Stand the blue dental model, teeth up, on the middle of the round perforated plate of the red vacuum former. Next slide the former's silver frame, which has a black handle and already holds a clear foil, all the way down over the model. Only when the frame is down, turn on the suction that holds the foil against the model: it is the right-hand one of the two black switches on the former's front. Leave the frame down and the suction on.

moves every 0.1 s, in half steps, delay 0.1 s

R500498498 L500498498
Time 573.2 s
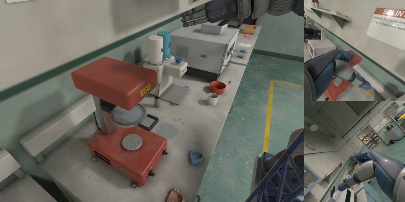C538 R693529398463483591593488536081t513490603i518589604m503590605r489590602e672529269 L535528392449539577583501555081t513510603i518411604m503411605r489410602e639527315

L498504500501502498500
L500512506501504496500
L500528516502510491500
L499546529504516484500
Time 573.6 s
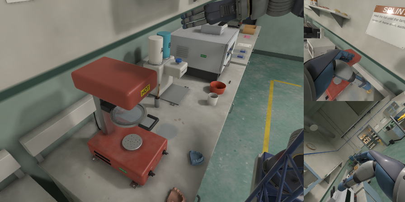C538 R693529398463483591593488536081t513490603i518589604m503590605r489590602e672529269 L535530394452540578585499553081t513510603i518411604m503411605r489410602e638527315

L499562539507520480500
L501574547511522477500
L506580548512522474500
L506584548514520474500
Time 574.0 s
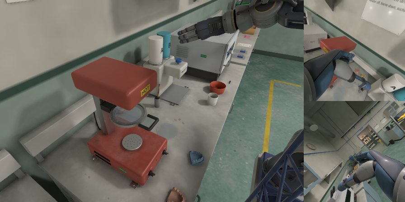C538 R693529398462483591593488536081t513490603i518589604m503590605r489590602e672529269 L536545404471541587590482539081t513510603i518411604m503411605r489410602e633526316

L508588548517518475500
L507592546518514475500
L506580533517508477500
L503560522513502484500
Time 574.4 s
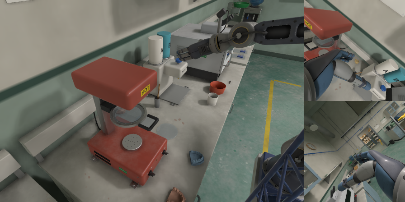C538 R693529398462483591593488536081t513490603i518589604m503590605r489590602e672529269 L539564414489533594589460524081t513510603i518411604m503411605r489410602e625526319

L501546514508500490500
L501542512508498490500
L501542512508498490500
L500536508506498492500
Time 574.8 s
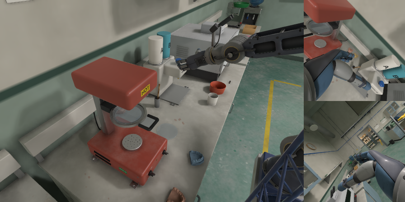C538 R693529398462483591593488536081t513490603i518589604m503590605r489590602e672529269 L539575418491527596585451522081t513510603i518411604m503411605r489410602e620525323

L499530504505496495500
L499528502503496495500
L499528502502496493500
L500528502503496495500
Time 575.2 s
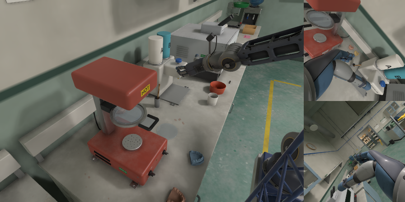C538 R693529398462483591593488536081t513490603i518589604m503590605r489590602e672529269 L539582420490525596582447522081t513510603i518411604m503411605r489410602e617526325

L499528502503496495500
L499530502505496495500
L498532500503494495500
L497536497501490496500e485502516
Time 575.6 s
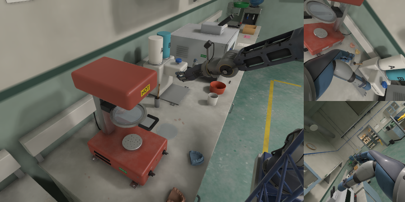C538 R693529398462483591593488536081t513490603i518589604m503590605r489590602e672529269 L539589420488522597579443523081t513510603i518411604m503411605r489410602e613526327

L497536497501490496500e481504513
L497538497501490496500e476504510
L499538496501490496500e470506505
L498554490499484496500
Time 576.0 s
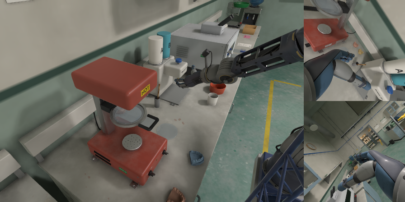C538 R693529399462483591593488536081t513490603i518589604m503590605r489590602e672529269 L538597420481522596575440528081t513510603i518411604m503411605r489410602e609527330

L493580481495476495500
L495594472490470494500
L498596466484468496500
L500588459481470499500e424532525
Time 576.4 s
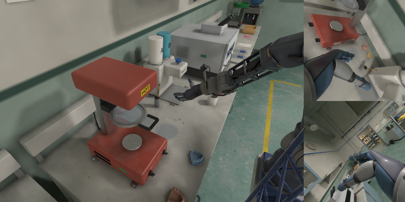C538 R693529398462483591593488536081t513490603i518589604m503590605r489590602e672529269 L537615416465528589566440545081t513510603i518411604m503411605r489410602e596530333

L502580456479470499500e418540520
L504574451479470499500e426542525
L506568451477472499500e438542532
L508562449474474502500e439546530
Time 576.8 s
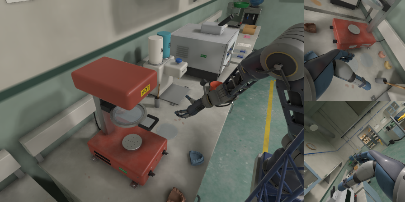C538 R693529398462483591593488536081t513490603i518589604m503590605r489590602e672529269 L537632407448540576554447565081t513510603i518411604m503411605r489410602e580538338

L509558446471474501500e446546532
L511552446471474501500e450546533
L514546447471476501500e450550531
L518542446471478501500e458548531
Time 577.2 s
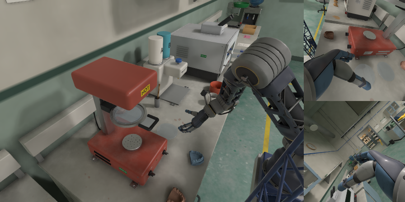C538 R693529399462483591593488536081t513490603i518589604m503590605r489590602e672529269 L539647393434554552538465586081t513510603i518411604m503411605r489410602e568548345

L518536446471478501500e460552529
L519534446469478501500e461552526
L519530446469478499500
L521526445469478499500
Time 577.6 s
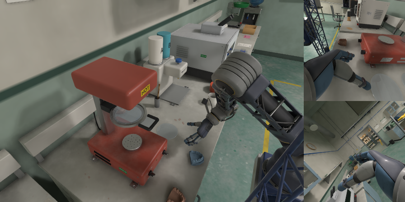C538 R693529399462483591593488536081t513490603i518589604m503590605r489590602e672529269 L543655380427563526524487596081t513510603i518411604m503410605r489410602e559559352

L524522447467480500500
L523520451469482499500
L520514458473484500500
L517510467479486499500
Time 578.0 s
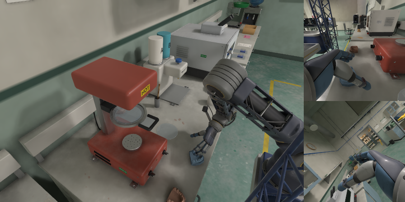C538 R693529399463483591593488536081t513490603i518589604m503590605r489590602e672529269 L547660369425566500509510599081t513510603i518411604m503411605r489410602e555568359

L511506477487490499500
L505502486494496500500
hold
hold
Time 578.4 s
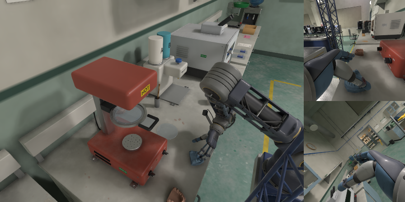C538 R693529399463483591593488536081t513490603i518589604m503590605r489590602e672529269 L549661364425566490504519598081t513510603i518411604m503411605r489410602e554572362

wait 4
L499498496
hold
hold
L501500498
L501506498500498500500
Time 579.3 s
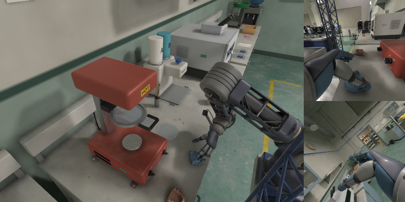C538 R693529399463483591593488536081t513490603i518589604m503590605r489590602e672529269 L549661364425566490504519598081t513510603i518411604m503411605r489410602e554572362

L499512496
L499520494
L499528494
L499534494
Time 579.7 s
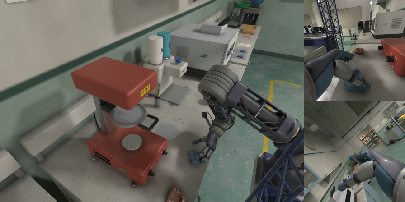C538 R693529399463483591593488536081t513490603i518589604m503590605r489590602e672529269 L549665363425566489503519598081t513510603i518411604m503411605r489410602e553575363

L499538494
L497532495
L497522497t500495501i500505501m500506500r500506500
L498514499t500497501i500504501m500501500
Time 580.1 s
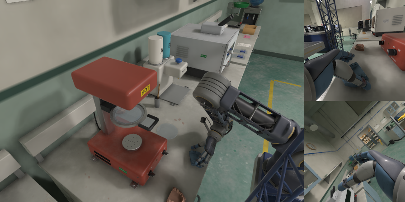C538 R693529399463483591593488536081t513490603i518589604m503590605r489590602e672529269 L549672363425566489503519598081t513510603i518411604m503411605r489410602e550582365

L498508499t500489503i500507502m500505500r500507500
Lt500494500i500505500m500505500r500505500
Lt500496500m500505500r500505500
Lt500504499i500507499m500510500r500509500
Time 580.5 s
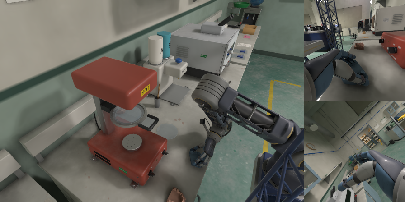C538 R693529399463483591593488536081t513490603i518589604m503590605r489590602e672529269 L548674363425566490503519598070t513501605i518420606m503417605r490418602e550584366

Li500510499m500512500r500512500
Li500512500m500512500r500512500
Lt500496501i500501500m500499500r500501500
Lt500484502i500501501m500498500r500499500
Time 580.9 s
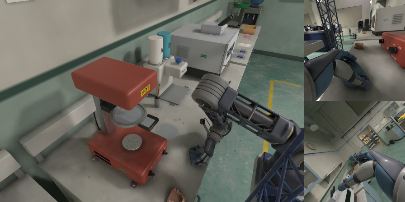C538 R693529399463483591593488536081t513490603i518589604m503590605r489590602e672529269 L548674363425566489503519598066t513508604i518429605m504428605r490430602e550584366

Lt500474502i500504500m500499500
L500500498t500475501i500509500m500504499r500503500
Li500513499m500506499r500504500
Lm500507499
L500494498
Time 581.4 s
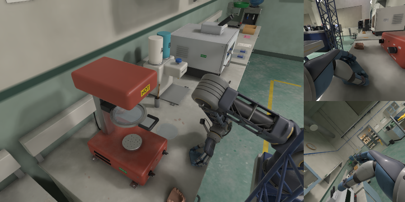C538 R693529399463483591593488536081t513490603i518589604m503590605r489590602e672529269 L548674363425566489503519598064t513501605i518425605m504425605r489425602e550584366

L500486498
L500470498
L498452499
L494432500
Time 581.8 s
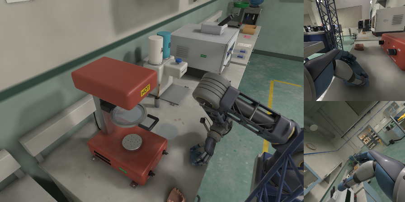C538 R693529399463483591593488536081t513490603i518589604m503590605r489590602e672529269 L548671363425566489503519598064t513502605i518426605m504425605r489426602e550581365

L494418500
L494420500
L496432499
L496452499
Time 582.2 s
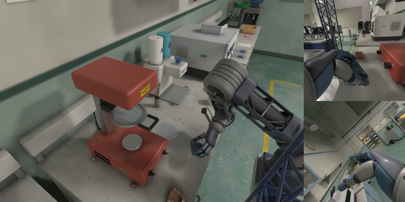C538 R693529399463483591593488536081t513490603i518589604m503590605r489590602e672529269 L547655363425566490503519598064t513502605i518426605m504425605r489426602e556565357

L497470497
L498486499
hold
hold
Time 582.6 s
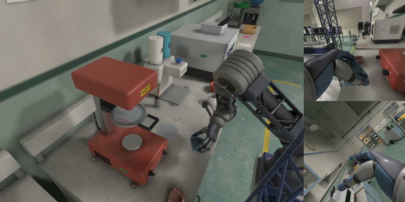C538 R693529399463483591593488536081t513490603i518589604m503590605r489590602e672529269 L546648363425566490503519598064t513502605i518426605m504425605r489426602e560559353

hold
L489494499500504500500
L475488500500508500500
L455484503500516500500
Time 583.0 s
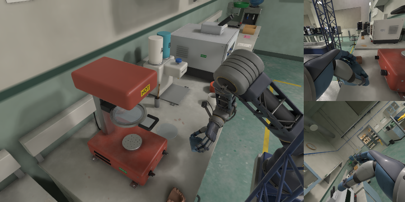C538 R693529399463483591593488536081t513490603i518589604m503590605r489590602e672529269 L545647363425566491505519598064t513502605i518426605m504425605r489426602e560558353

L435482506500526500500
L421484505500532500500
L413486505500536500500t499479500i500512500m499505500r501504500e491492438
L411490506500538500500e479506423
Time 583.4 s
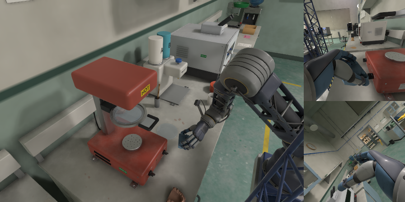C538 R693529399463483591593488536081t513490603i518589604m503590605r489590602e672529269 L530644365425566506524519595064t513502605i518426605m504425605r489426602e561554345

L411494506500538500500e475514418
L409496506502538500500e478520413
L409496506502538500500e487516423
L409496508500538500500e492518426
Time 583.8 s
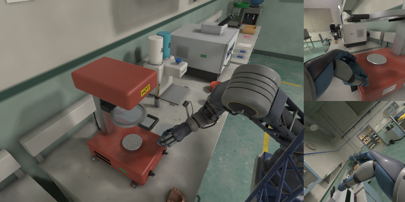C538 R693529398462483591593488536081t513490603i518589604m503590605r489590602e672528269 L510643368430566527550519585064t512502605i518426605m504425605r489426602e556557327

L411496508500538502500e490524426
L415498507502534501500
L419502506502528500500
L423508507500520500500
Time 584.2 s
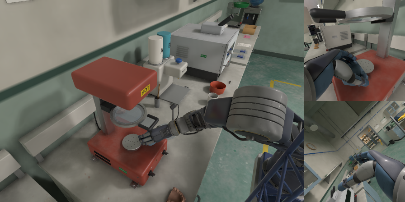C538 R693529398462483591593488536081t513490603i518589604m503590605r489590602e672529269 L491643370439566544570519569064t512502605i518426605m504425605r489426602e554561313

L432510507500516500500
L444514506502510500500e479538481
L458514504502506500500e478544477
L474514502e484534485
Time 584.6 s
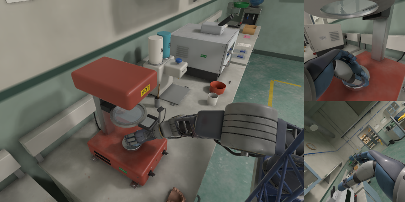C538 R693529398462483591593488536081t513490603i518589604m503590605r489590602e672529269 L477646372444566550577519561064t512502605i518426605m504425605r489426602e550568308

L485512499500502500500t501479501
L496508501
L500506500
hold
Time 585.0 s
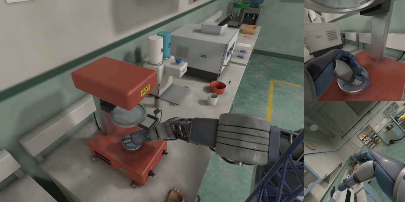C538 R693529398463483591593488536081t513490603i518589604m503590605r489590602e672529269 L474648373444566551578519560064t512502605i518426605m504426605r489426602e548573307

hold
Lt501484501i500509500m499504500r501503500
Lt500495501i500503500m500501500r500501500
Lt500501500i500499500m500499500r500499500
Lt500503500i500497500m500496500r500497500
Lt500504499i500495500m500494500r500495500
L500500498t500506499i500490500m500488500r500490500
Lt500502500i500492500m500491500
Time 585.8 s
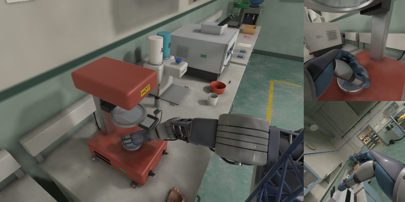C538 R693529398463483591593488536081t513490603i518589604m503590605r489590602e672529269 L474649373444566551578519560069t513505605i518424605m504423605r490424602e548573307

Lt500499501m500495500
hold
Lm500501500e503490512
Le506478525
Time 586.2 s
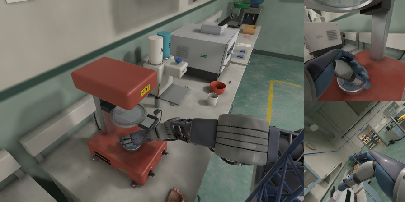C538 R693529398463483591593488536081t513490603i518589604m503590605r489590602e672529269 L474649373444566551578519560080t513507604i518415605m504414605r490415602e548573307

Le507474529
L503494497
L508490492
L518480483e519474493
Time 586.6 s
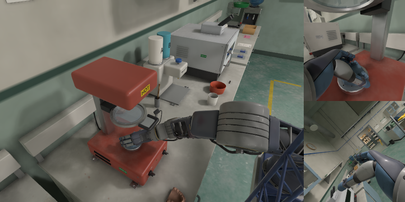C538 R693529398463483591593488536081t513490603i518589604m503590605r489590602e672528269 L475648372444566551578519560079t513506604i518415605m504415605r490415602e549569311

L527470475e530456497
L536466464495504503500e543442500
L546464453491508504500e553436499
L554466445485512506500e559440489
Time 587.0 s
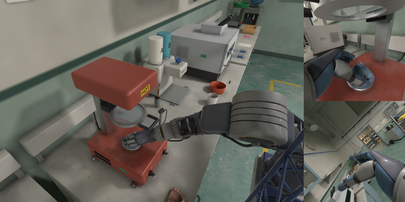C538 R693529398463483591593488536081t513490603i518589604m503590605r489590602e672528269 L479644368444566551578520560079t513506604i518415605m504415605r490415602e555560310

L557472440479516507500e558448477
L556478443477520508500e555458474
L553478450475522508500
L551480456475522508500e550470471
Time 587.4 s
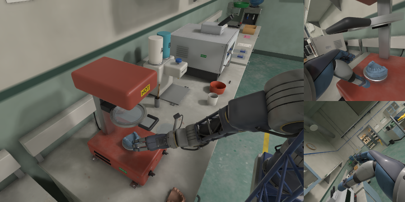C538 R693529398463483591593488536081t513490603i518589604m503590605r489590602e672529269 L492637355446570547583533546079t513506604i518415605m504415605r490415602e568548306

L549482463475522508500e548476468
L546480468475524508500e549476473
L543478473473524509500e552476479
L537474476476522510500e552480479
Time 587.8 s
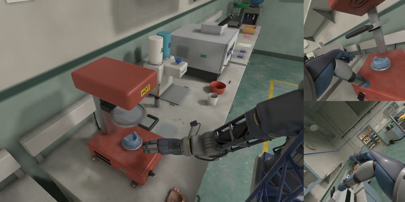C538 R693529398463483591593488536081t513490603i518589604m503590605r489590602e672528269 L502633347449575543586544526079t513506604i518415605m504415605r490415602e579542300

L533470482478522512500e554482476
L524460488479524515500e552484479
L513454495482524517500e549484488
L508450500484524518500e543482500
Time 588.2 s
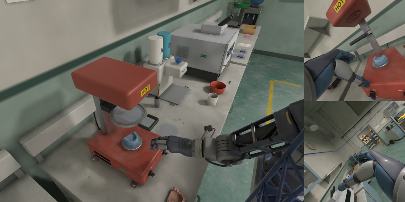C538 R693529398463483591593488536081t513490603i518589604m503590605r489590602e672529269 L511626342449577537583555499079t513506604i518415605m504415605r490415602e591538296

L505450505484524520500e539484507
L499460513485522522500
L490472525487520524500
L484482535492518525500
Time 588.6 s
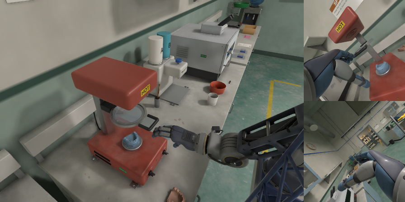C538 R693529398463483591593488536081t513490603i518589604m503590605r489590602e672529269 L512616344444574537572566478079t513506604i518415605m504415605r490415602e599535296

L479494538495514522500
L481500532496510517500
L487502522499506511500
L493502512500504506500
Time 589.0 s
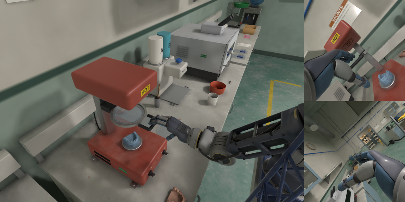C538 R693529398462483591593488536081t513490603i518589604m503590605r489590602e672529269 L507614352436566540557575467079t513506604i518415605m504415605r490415602e591539293

hold
hold
hold
R500504498 L500502498
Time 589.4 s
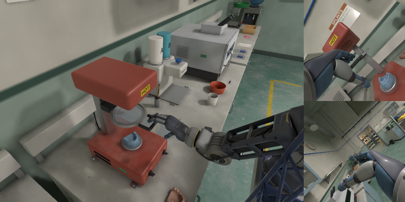C538 R693529398463483591593488536081t513490603i518589604m503590605r489590602e672529269 L507614354435564541554576465079t513506604i518415605m504415605r490415602e589541292

R500512498e500514500 L500512500e499512504
R500524498e500528500 L500524500e501524506
R500534498e500538500 L500536498e500536502
R500544498e500540502 L500544498e495544497
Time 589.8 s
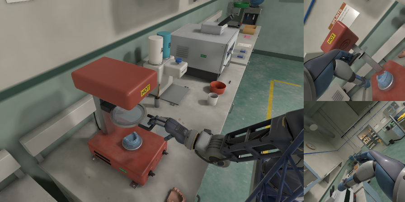C538 R693533398463483591593488536081t513490603i518589604m503590605r489590602e672531269 L507618354435564541554577465079t513506604i518414605m504415605r490415602e588543292

R500550498e500540502 L500554498i500503501e490550492
R500546498e500540502 L500550498i500504501e493546496
R500540498e500540500 L500544498i500505502e498542500
R500538500e500540500 L500542498i499506502e500540500
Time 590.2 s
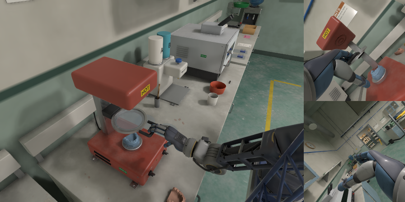C538 R693544398463483591593488536081t513490603i518589604m503590605r489590602e672540269 L507628354435564541554577466080t513506604i518412604m504415605r490413602e587553291

R500538500e500540500 L500542498i499507502e500542500
R500536498e500540500 L500540498r500502500e500540502
R500538498e500540500 L500542498i500508502e500540502
R500538498e500540500 L500542498r500501500e500540500
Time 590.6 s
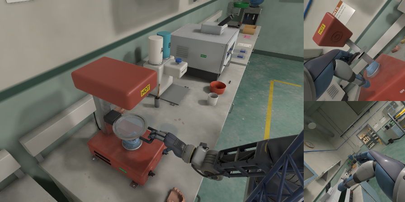C538 R693553398463483591593488536081t513490603i518589604m503590605r489590602e672549269 L506637354435564541554577466080t513506604i518413605m504415605r490414602e587562291

R500540498e500540500 L501542498e500540500
R500538498e500540500 L501542498i499507501e500540500
R500538498e500540500 L500542498e500540500
R500536498e500540500 L500542498e500540500
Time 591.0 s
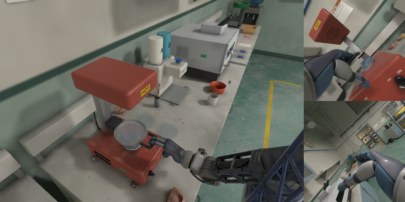C538 R693562398463483591593488536081t513490603i518589604m503590605r489590602e672558269 L506646354435564541554577466079t513506604i518414605m504415605r490414602e587571291

R500536498e500540500 L501540498i499507502e500540502
R500536498e500540500 L501540498e502538501
R500532498e500540498 L501536498e505536503
R500522498e500536498 L501526498e512528505
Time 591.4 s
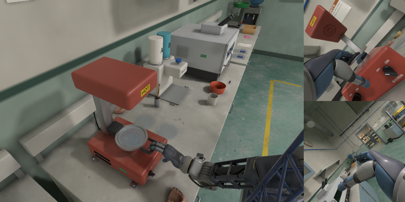C538 R693569398463483591593488536081t513490603i518589604m503590605r489590602e672567269 L506653354435564541554577466079t513506605i518414605m504415605r490414602e587580291

Re500520498 Li500508502e507514504
hold
hold
R500502500
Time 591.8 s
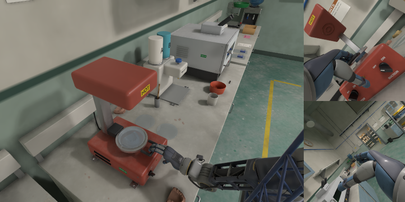C538 R693572398463483591593488536081t513490603i518589604m503590605r489590602e672572269 L506656354435564541554577465078t513506605i518415605m504415605r490415602e589583292

Lr500499500
hold
L501504498e499498511
Le499492523
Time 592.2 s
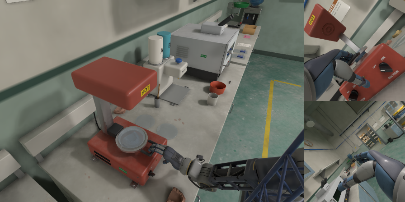C538 R693572398463483591593488536081t513490603i518589604m503590605r489590602e672571269 L506656354435564541554577466078t513506605i518415605m504415605r490414602e589583292

Le499490527
Le498492523
L500506498e494496518
L500512498e490502509
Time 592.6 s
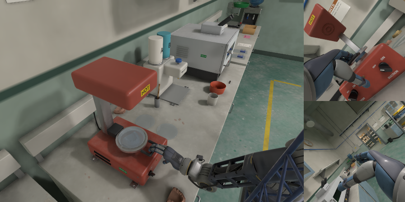C538 R693572398463483591593488536081t513490603i518589604m503590605r489590602e672571269 L506657354435564541554577466078t513506605i518415605m504415605r490414602e589581297

L500518498i499506502
L498522500
L498522500e476512496
L498520500e480510501
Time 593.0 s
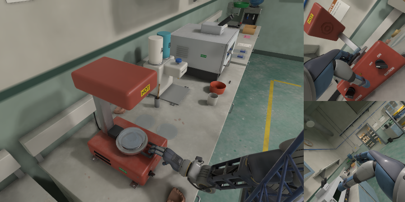C538 R693572398463483591593488536081t513490603i518589604m503590605r489590602e672572269 L506660354435564541554577466079t513506605i517415606m504415605r490414602e586583298

R500500498 L498518500e485510499
L498516499e489508499
Li500512503
Li500513503r500501500
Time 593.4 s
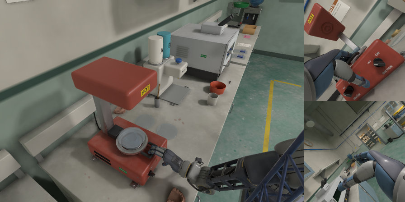C538 R693572398463483591593488536081t513490603i518589604m503590605r489590602e672571269 L506661354434563541553578466081t513506605i517410604m504415605r490414602e583584298

L498512500i500514503
Li500515503
L498508500
L500502498i500515503e505500497
L503494495499498496500e516496490
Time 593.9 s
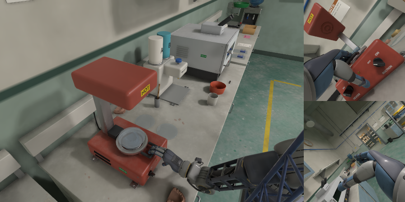C538 R693572398463483591593488536081t513490603i518589604m503590605r489590602e672571269 L506661354434563541553578466079t513506605i517413604m504415605r490414602e583584298

L506484492502496493500i500514503e526490489
L511480487508494490500t500489500i500505501m500511500r500511500e534488487
L516480482513492486500t500488500i499499500m500512500r500512500e537488483
L517488477518488483500t500489500m500512500r500512500e535490485
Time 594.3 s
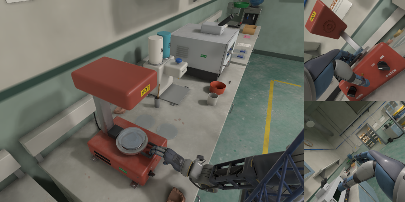C538 R693572398463483591593488536081t513490603i518589604m503590605r489590602e672572269 L507658352436565542558576471069t513501605i518419606m504419605r490420602e588582296

L516496473522486480500t500491499i500497499m500497500r500496500
L515500476523484478500t500489500
L516500480523484478500t500488500
L513500484525484477500t500489500i500499500
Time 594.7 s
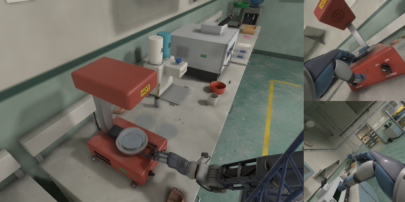C538 R693572398463483591593488536081t513490603i518589604m503590605r489590602e672572269 L511657348442567546572569490057t513488605i518417605m504419606r490419602e595580294

L510502491525484477500t500500499i500503501m500502500r500501500
L510504498524484480500t500496499i500508501m500506500
L509504504523484478500t500498500i500510500m500509500r500509500
L506502507523484478500t500499501i500509500m500512500r500512500
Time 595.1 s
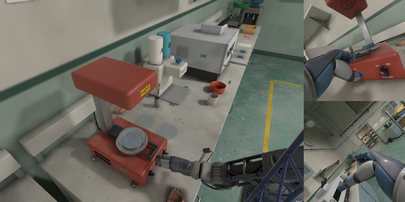C538 R693572398463483591593488536081t513490603i518589604m503590605r489590602e672572269 L514657346447567552582556511047t513482604i518421606m504421605r490420602e600577296

L503502505523484478500t500499501i500508500m500512500r500512500
L505502505523484478500t500499500i500510500m500512500r500512500
L506502507523482478500t500498500i500509500m500512500r500512500
L508504506523482478500i500510500m500506500r500505500e513488528
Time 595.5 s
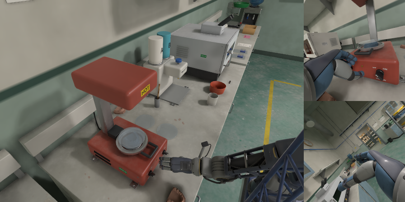C538 R693572398463483591593488536081t513490603i518589604m503590605r489590602e672572269 L515658348452567557587540528035t513480605i518431606m504434606r490433602e602575300

L508504506524484480500m500505500r500505500e514490523
L510504506524484480500t500497499i500503499m500502499r500503500
L510504506525484477500t500489497i500506498m500505499
L508504506525484477500t499500500i500502500m500501500
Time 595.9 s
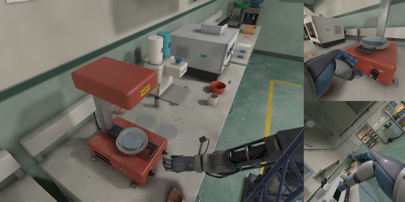C538 R693572398463483591593488536081t513490603i518589604m503590605r489590602e672572269 L517659350455563563587515547023t513477604i518441605m504442605r490442602e605573305

L505504505523484478500i500501500
L506504507523484478500t500505501
L506506507524484480500
L506510509524484480500
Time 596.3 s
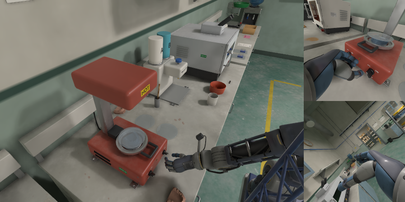C538 R693572398463483591593488536081t513490603i518589604m503590605r489590602e672572269 L519660352457558569581491558022t512478604i518443605m504443605r490442602e608572308

L505512511523484478500t500501500
L504514509523484478500
L504516509523484478500
L504516509523484478500
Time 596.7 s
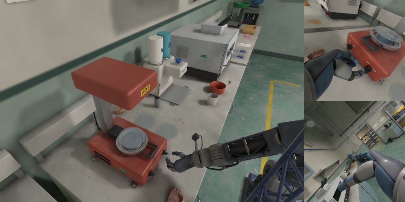C538 R693572398463483591593488536081t513490603i518589604m503590605r489590602e672572269 L520663354457552574570467563023t513478604i518443605m504443605r490442602e607572308

L505516511523484478500
L504514509524486480500
L504512507520486483500
L503510505515488486500
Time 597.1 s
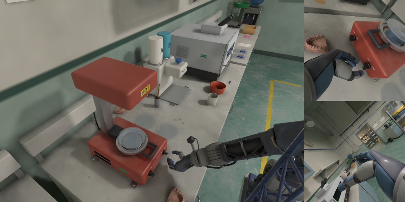C538 R693572398463483591593488536081t513490603i518589604m503590605r489590602e672572269 L521666357457546577557448563023t513478604i518443605m504443605r490442602e604573307

L501506504510494491500
L500504502507498494500
hold
hold
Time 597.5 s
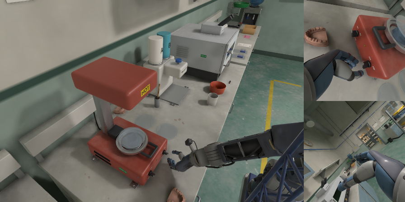C538 R693572398463483591593488536081t513490603i518589604m503590605r489590602e672572269 L522667358456543579549438561023t513478604i518443605m504443605r490442602e603574306

L496500501
L494500501
L489502507
L484504510
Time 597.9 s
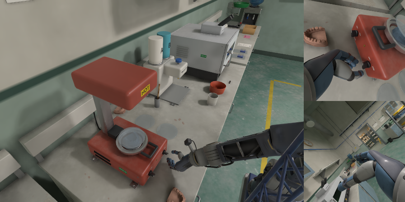C538 R693572398463483591593488536081t513490603i518589604m503590605r489590602e672572269 L521667358456543579549438561023t513478604i518443605m504443605r490442602e602574307

L482504511
L484504510t500495500i500504500m500505500r500505500
L488502509
L493500504i500504500m500505500r500505500
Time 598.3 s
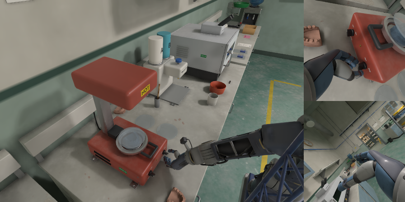C538 R693572398462483591593488536081t513490603i518589604m503590605r489590602e672572269 L517669361456543579549438561019t513477604i518444605m504445605r490445602e597575308

Lt500496500i500504500m499505500r500505500
Lt500496500i500504500m499505500r500505500
Lt500496500i500504500m500505500r500505500
Lt500496500i500505500m500506500r500505500
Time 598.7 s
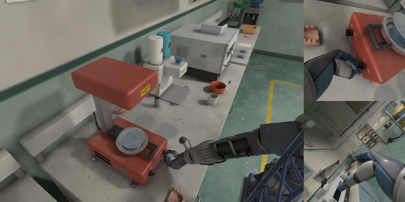C538 R693572398463483591593488536081t513490603i518589604m503590605r489590602e672572269 L516669361456543579549438561009t513472604i518449605m503452606r490451602e596575308

Lt500501500i500499500m500506500r500505500
Lt500494498i500503499m500501499r500504500
Lt502482493i499509496m501503497
Lt503472487i499515494m501506495
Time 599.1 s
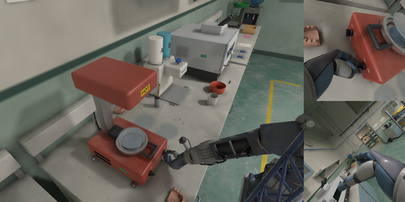C538 R693572398463483591593488536081t513490603i518589604m503590605r489590602e672572269 L517669361456543579549438561005t513471604i518451605m503454606r490456602e596575308

L500500500496500501500t502478491i499510496
L500498498493500504500t502478490i500511495
L500498498488500509500t502476488i499513494m500508496
L498498499481502513500t502478490i499512495
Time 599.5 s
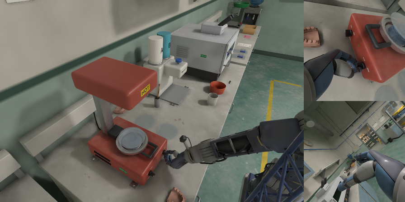C538 R693572398463483591593488536081t513490603i518589604m503590605r489590602e672572269 L517668362455545577551442563002t513468604i518452605m504454605r490457602e597574310

L498498499475502515500t502476488i499513494
L500498500471502517500t502474486i501515493
L500498500469502518500
L498498499469502518500t501475487
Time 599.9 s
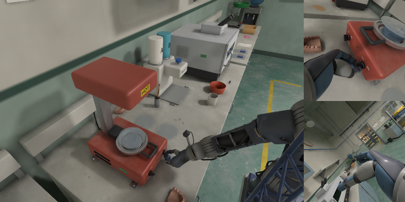C538 R693572398463483591593488536081t513490603i518589604m503590605r489590602e672572269 L517669362451554569558461572001t515467603i519451605m503456604r490457602e598573317

L496496501470504520500m501505498
L496494501470504520500e477506506
L497494503467504518500
L497494503467504518500e467512502
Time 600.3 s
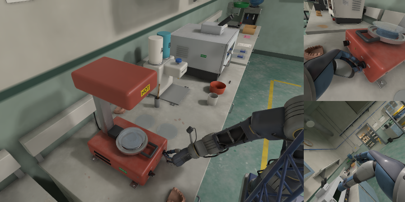C538 R693572398463483591593488536081t513490603i518589604m503590605r489590602e672572269 L517669362445561556563486577001t516468604i521452605m503457604r490457602e595574320

L497494503470504520500
L497494503470504520500t498474487i495516493
L497494505467504518500
L497496505467502518500e455522503
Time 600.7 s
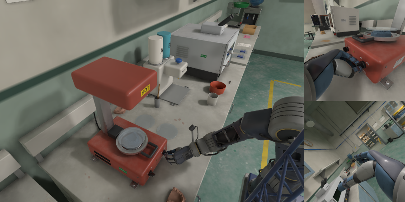C538 R693572398462483591593488536081t513490603i518589604m503590605r489590602e672571269 L517669362438565545565509576001t516468604i520452605m504457604r490457602e588576321

L499498502469502518500e448528497
L498498500469502516500
L498498500467502516500t498475487i503518492e453528510
L498498500467502518500e448532507
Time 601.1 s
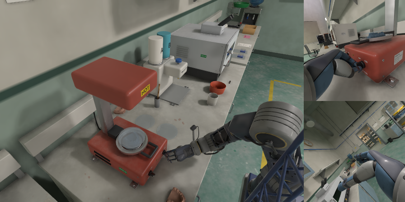C538 R693572398463483591593488536081t513490603i518589604m503590605r489590602e672572269 L517668362430566528563538568000t515467603i514451605m503458604r490457602e579581323

L498498500469502518500
L499498502469500518500
L498498500471500515500t496476488i503519491m500503499
L498498500476502512500
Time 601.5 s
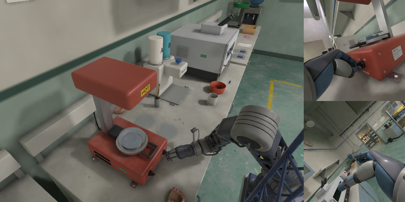C538 R693572398462483591593488536081t513490603i518589604m503590605r489590602e672571269 L517668362422561514557560556000t516467603i514451605m503458604r490457602e570587327

L498498500484500510500
L498498499489500507500t495476487i503520490
hold
hold
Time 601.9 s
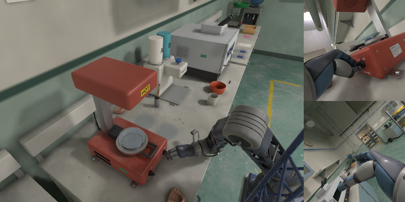C538 R693572398463483591593488536081t513490603i518589604m503590605r489590602e672571269 L517668362419558508554569548000t515467603i515451605m503458604r490457602e566590330

Lt494476487i500519490m501502498
Li499518491
hold
hold
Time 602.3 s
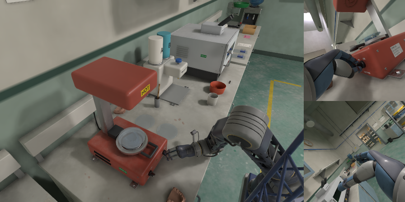C538 R693572398463483591593488536081t513490603i518589604m503590605r489590602e672571269 L517668362419558507554569549001t515468603i519452605m504457604r490457602e566590330

Lt494474487i497516493m500503499
hold
hold
L498498499496500501500t496475487i502518491m500505498
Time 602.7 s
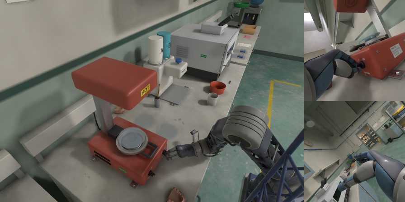C538 R693572398463483591593488536081t513490603i518589604m503590605r489590602e672571269 L517668362419558508553569549001t513468604i514452604m503456604r490457602e566590330

L498500499490500502500
L500500500484500502500
L500498500478502503500i500516492
L499500502474502504500
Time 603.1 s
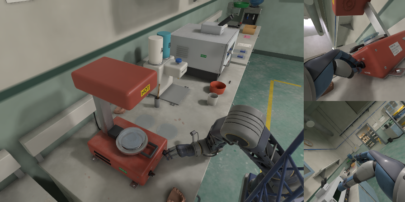C538 R693572398463483591593488536081t513490603i518589604m503590605r489590602e672571269 L517668362418557502552574542002t513469604i517452604m503456604r490457602e565591332

L499500502474502504500
L500498500480502503500i502518492
L500498498488500501500
hold
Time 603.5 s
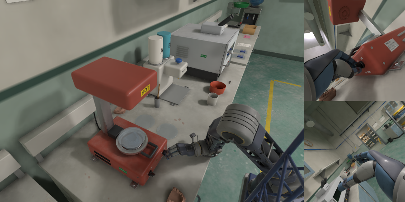C538 R693572398463483591593488536081t513490603i518589604m503590605r489590602e672571269 L517668363416554494550581529002t513468604i515452604m503456604r490457602e564592335

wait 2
Lt498481491i500513494m501503499
Lt498493498i500505499m500501500
Lt500501500i500499500m500499500r500499500
Lt500503500i501497500m499497500r500496500
Lt499504500i500495500m500495500r500494500
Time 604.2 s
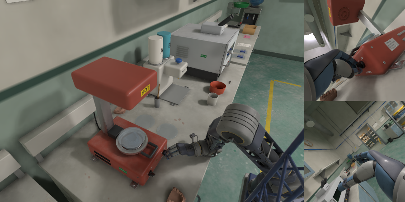C538 R693572398463483591593488536081t513490603i518589604m503590605r489590602e672571269 L517668362416554493550582528005t514471604i516451605m503455605r490456602e564593335

Lt499508500i501489500m500489500r500487500
Lt499507500i501488501r500490500
Lt499504500i502487501r500492500
Li502488501r500497500
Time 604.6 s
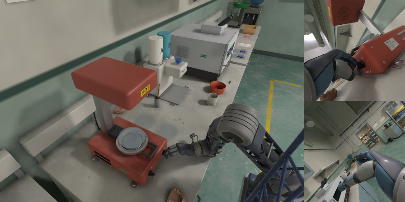C538 R693572398463483591593488536081t513490603i518589604m503590605r489590602e672571269 L517668362416554493550582528019t513478604i516446604m503445605r490445602e564592335

Li502495501
Li500504500
L506498499499498496500i500507500
L514494499497494495500t500508500i500498500m501491500r500492500
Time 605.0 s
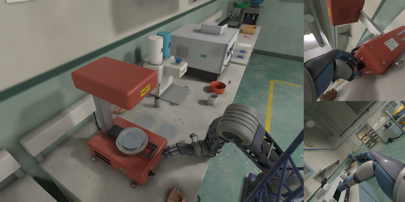C538 R693572398463483591593488536081t513490603i518589604m503590605r489590602e672571269 L517668362416554493550582528024t512478604i518439605m503444605r490443602e564592335

L525482500496486491500t500511500i500491500m501488500r500490500
L537470501495480487500r500490500
L551452508492476483500
L559438514491474482500
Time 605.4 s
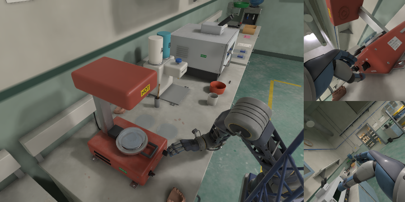C538 R693572398463483591593488536081t513490603i518589604m503590605r489590602e672571269 L524663363422560482554578531042t512488604i518433605m504433605r490433602e570588337

L558434519494476483500
L552440518494480485500e583458504
L538456513495486489500
L524472506498492492500
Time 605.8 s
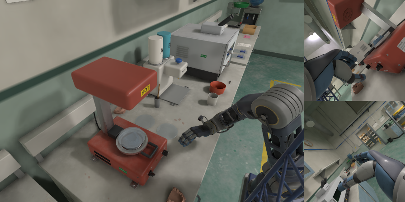C538 R693572398463483591593488536081t513490603i518589604m503590605r489590602e672572269 L536650366434567467557574536045t512489604i518432605m504432605r490432602e588577338

L510486500
L502494500500498500500
hold
hold
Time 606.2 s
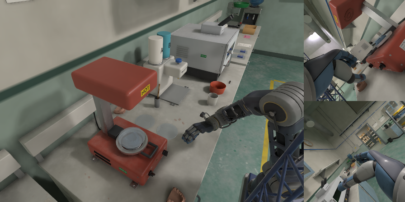C538 R693572398463483591593488536081t513490603i518589604m503590605r489590602e672572269 L538648367437569464558573537045t512489604i518432605m504432605r490432602e593575338

hold
hold
hold
hold
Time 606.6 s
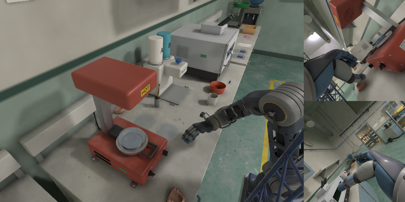C538 R693572398463483591593488536081t513490603i518589604m503590605r489590602e672572269 L538648367437569464558573537045t512489604i518432605m504432605r490432602e593575338

hold
hold
hold
hold
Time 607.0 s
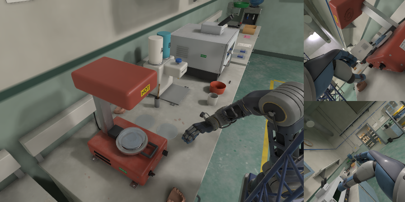C538 R693572398463483591593488536081t513490603i518589604m503590605r489590602e672572269 L538648367437569464558573537045t512489604i518432605m504432605r490432602e593575338

done
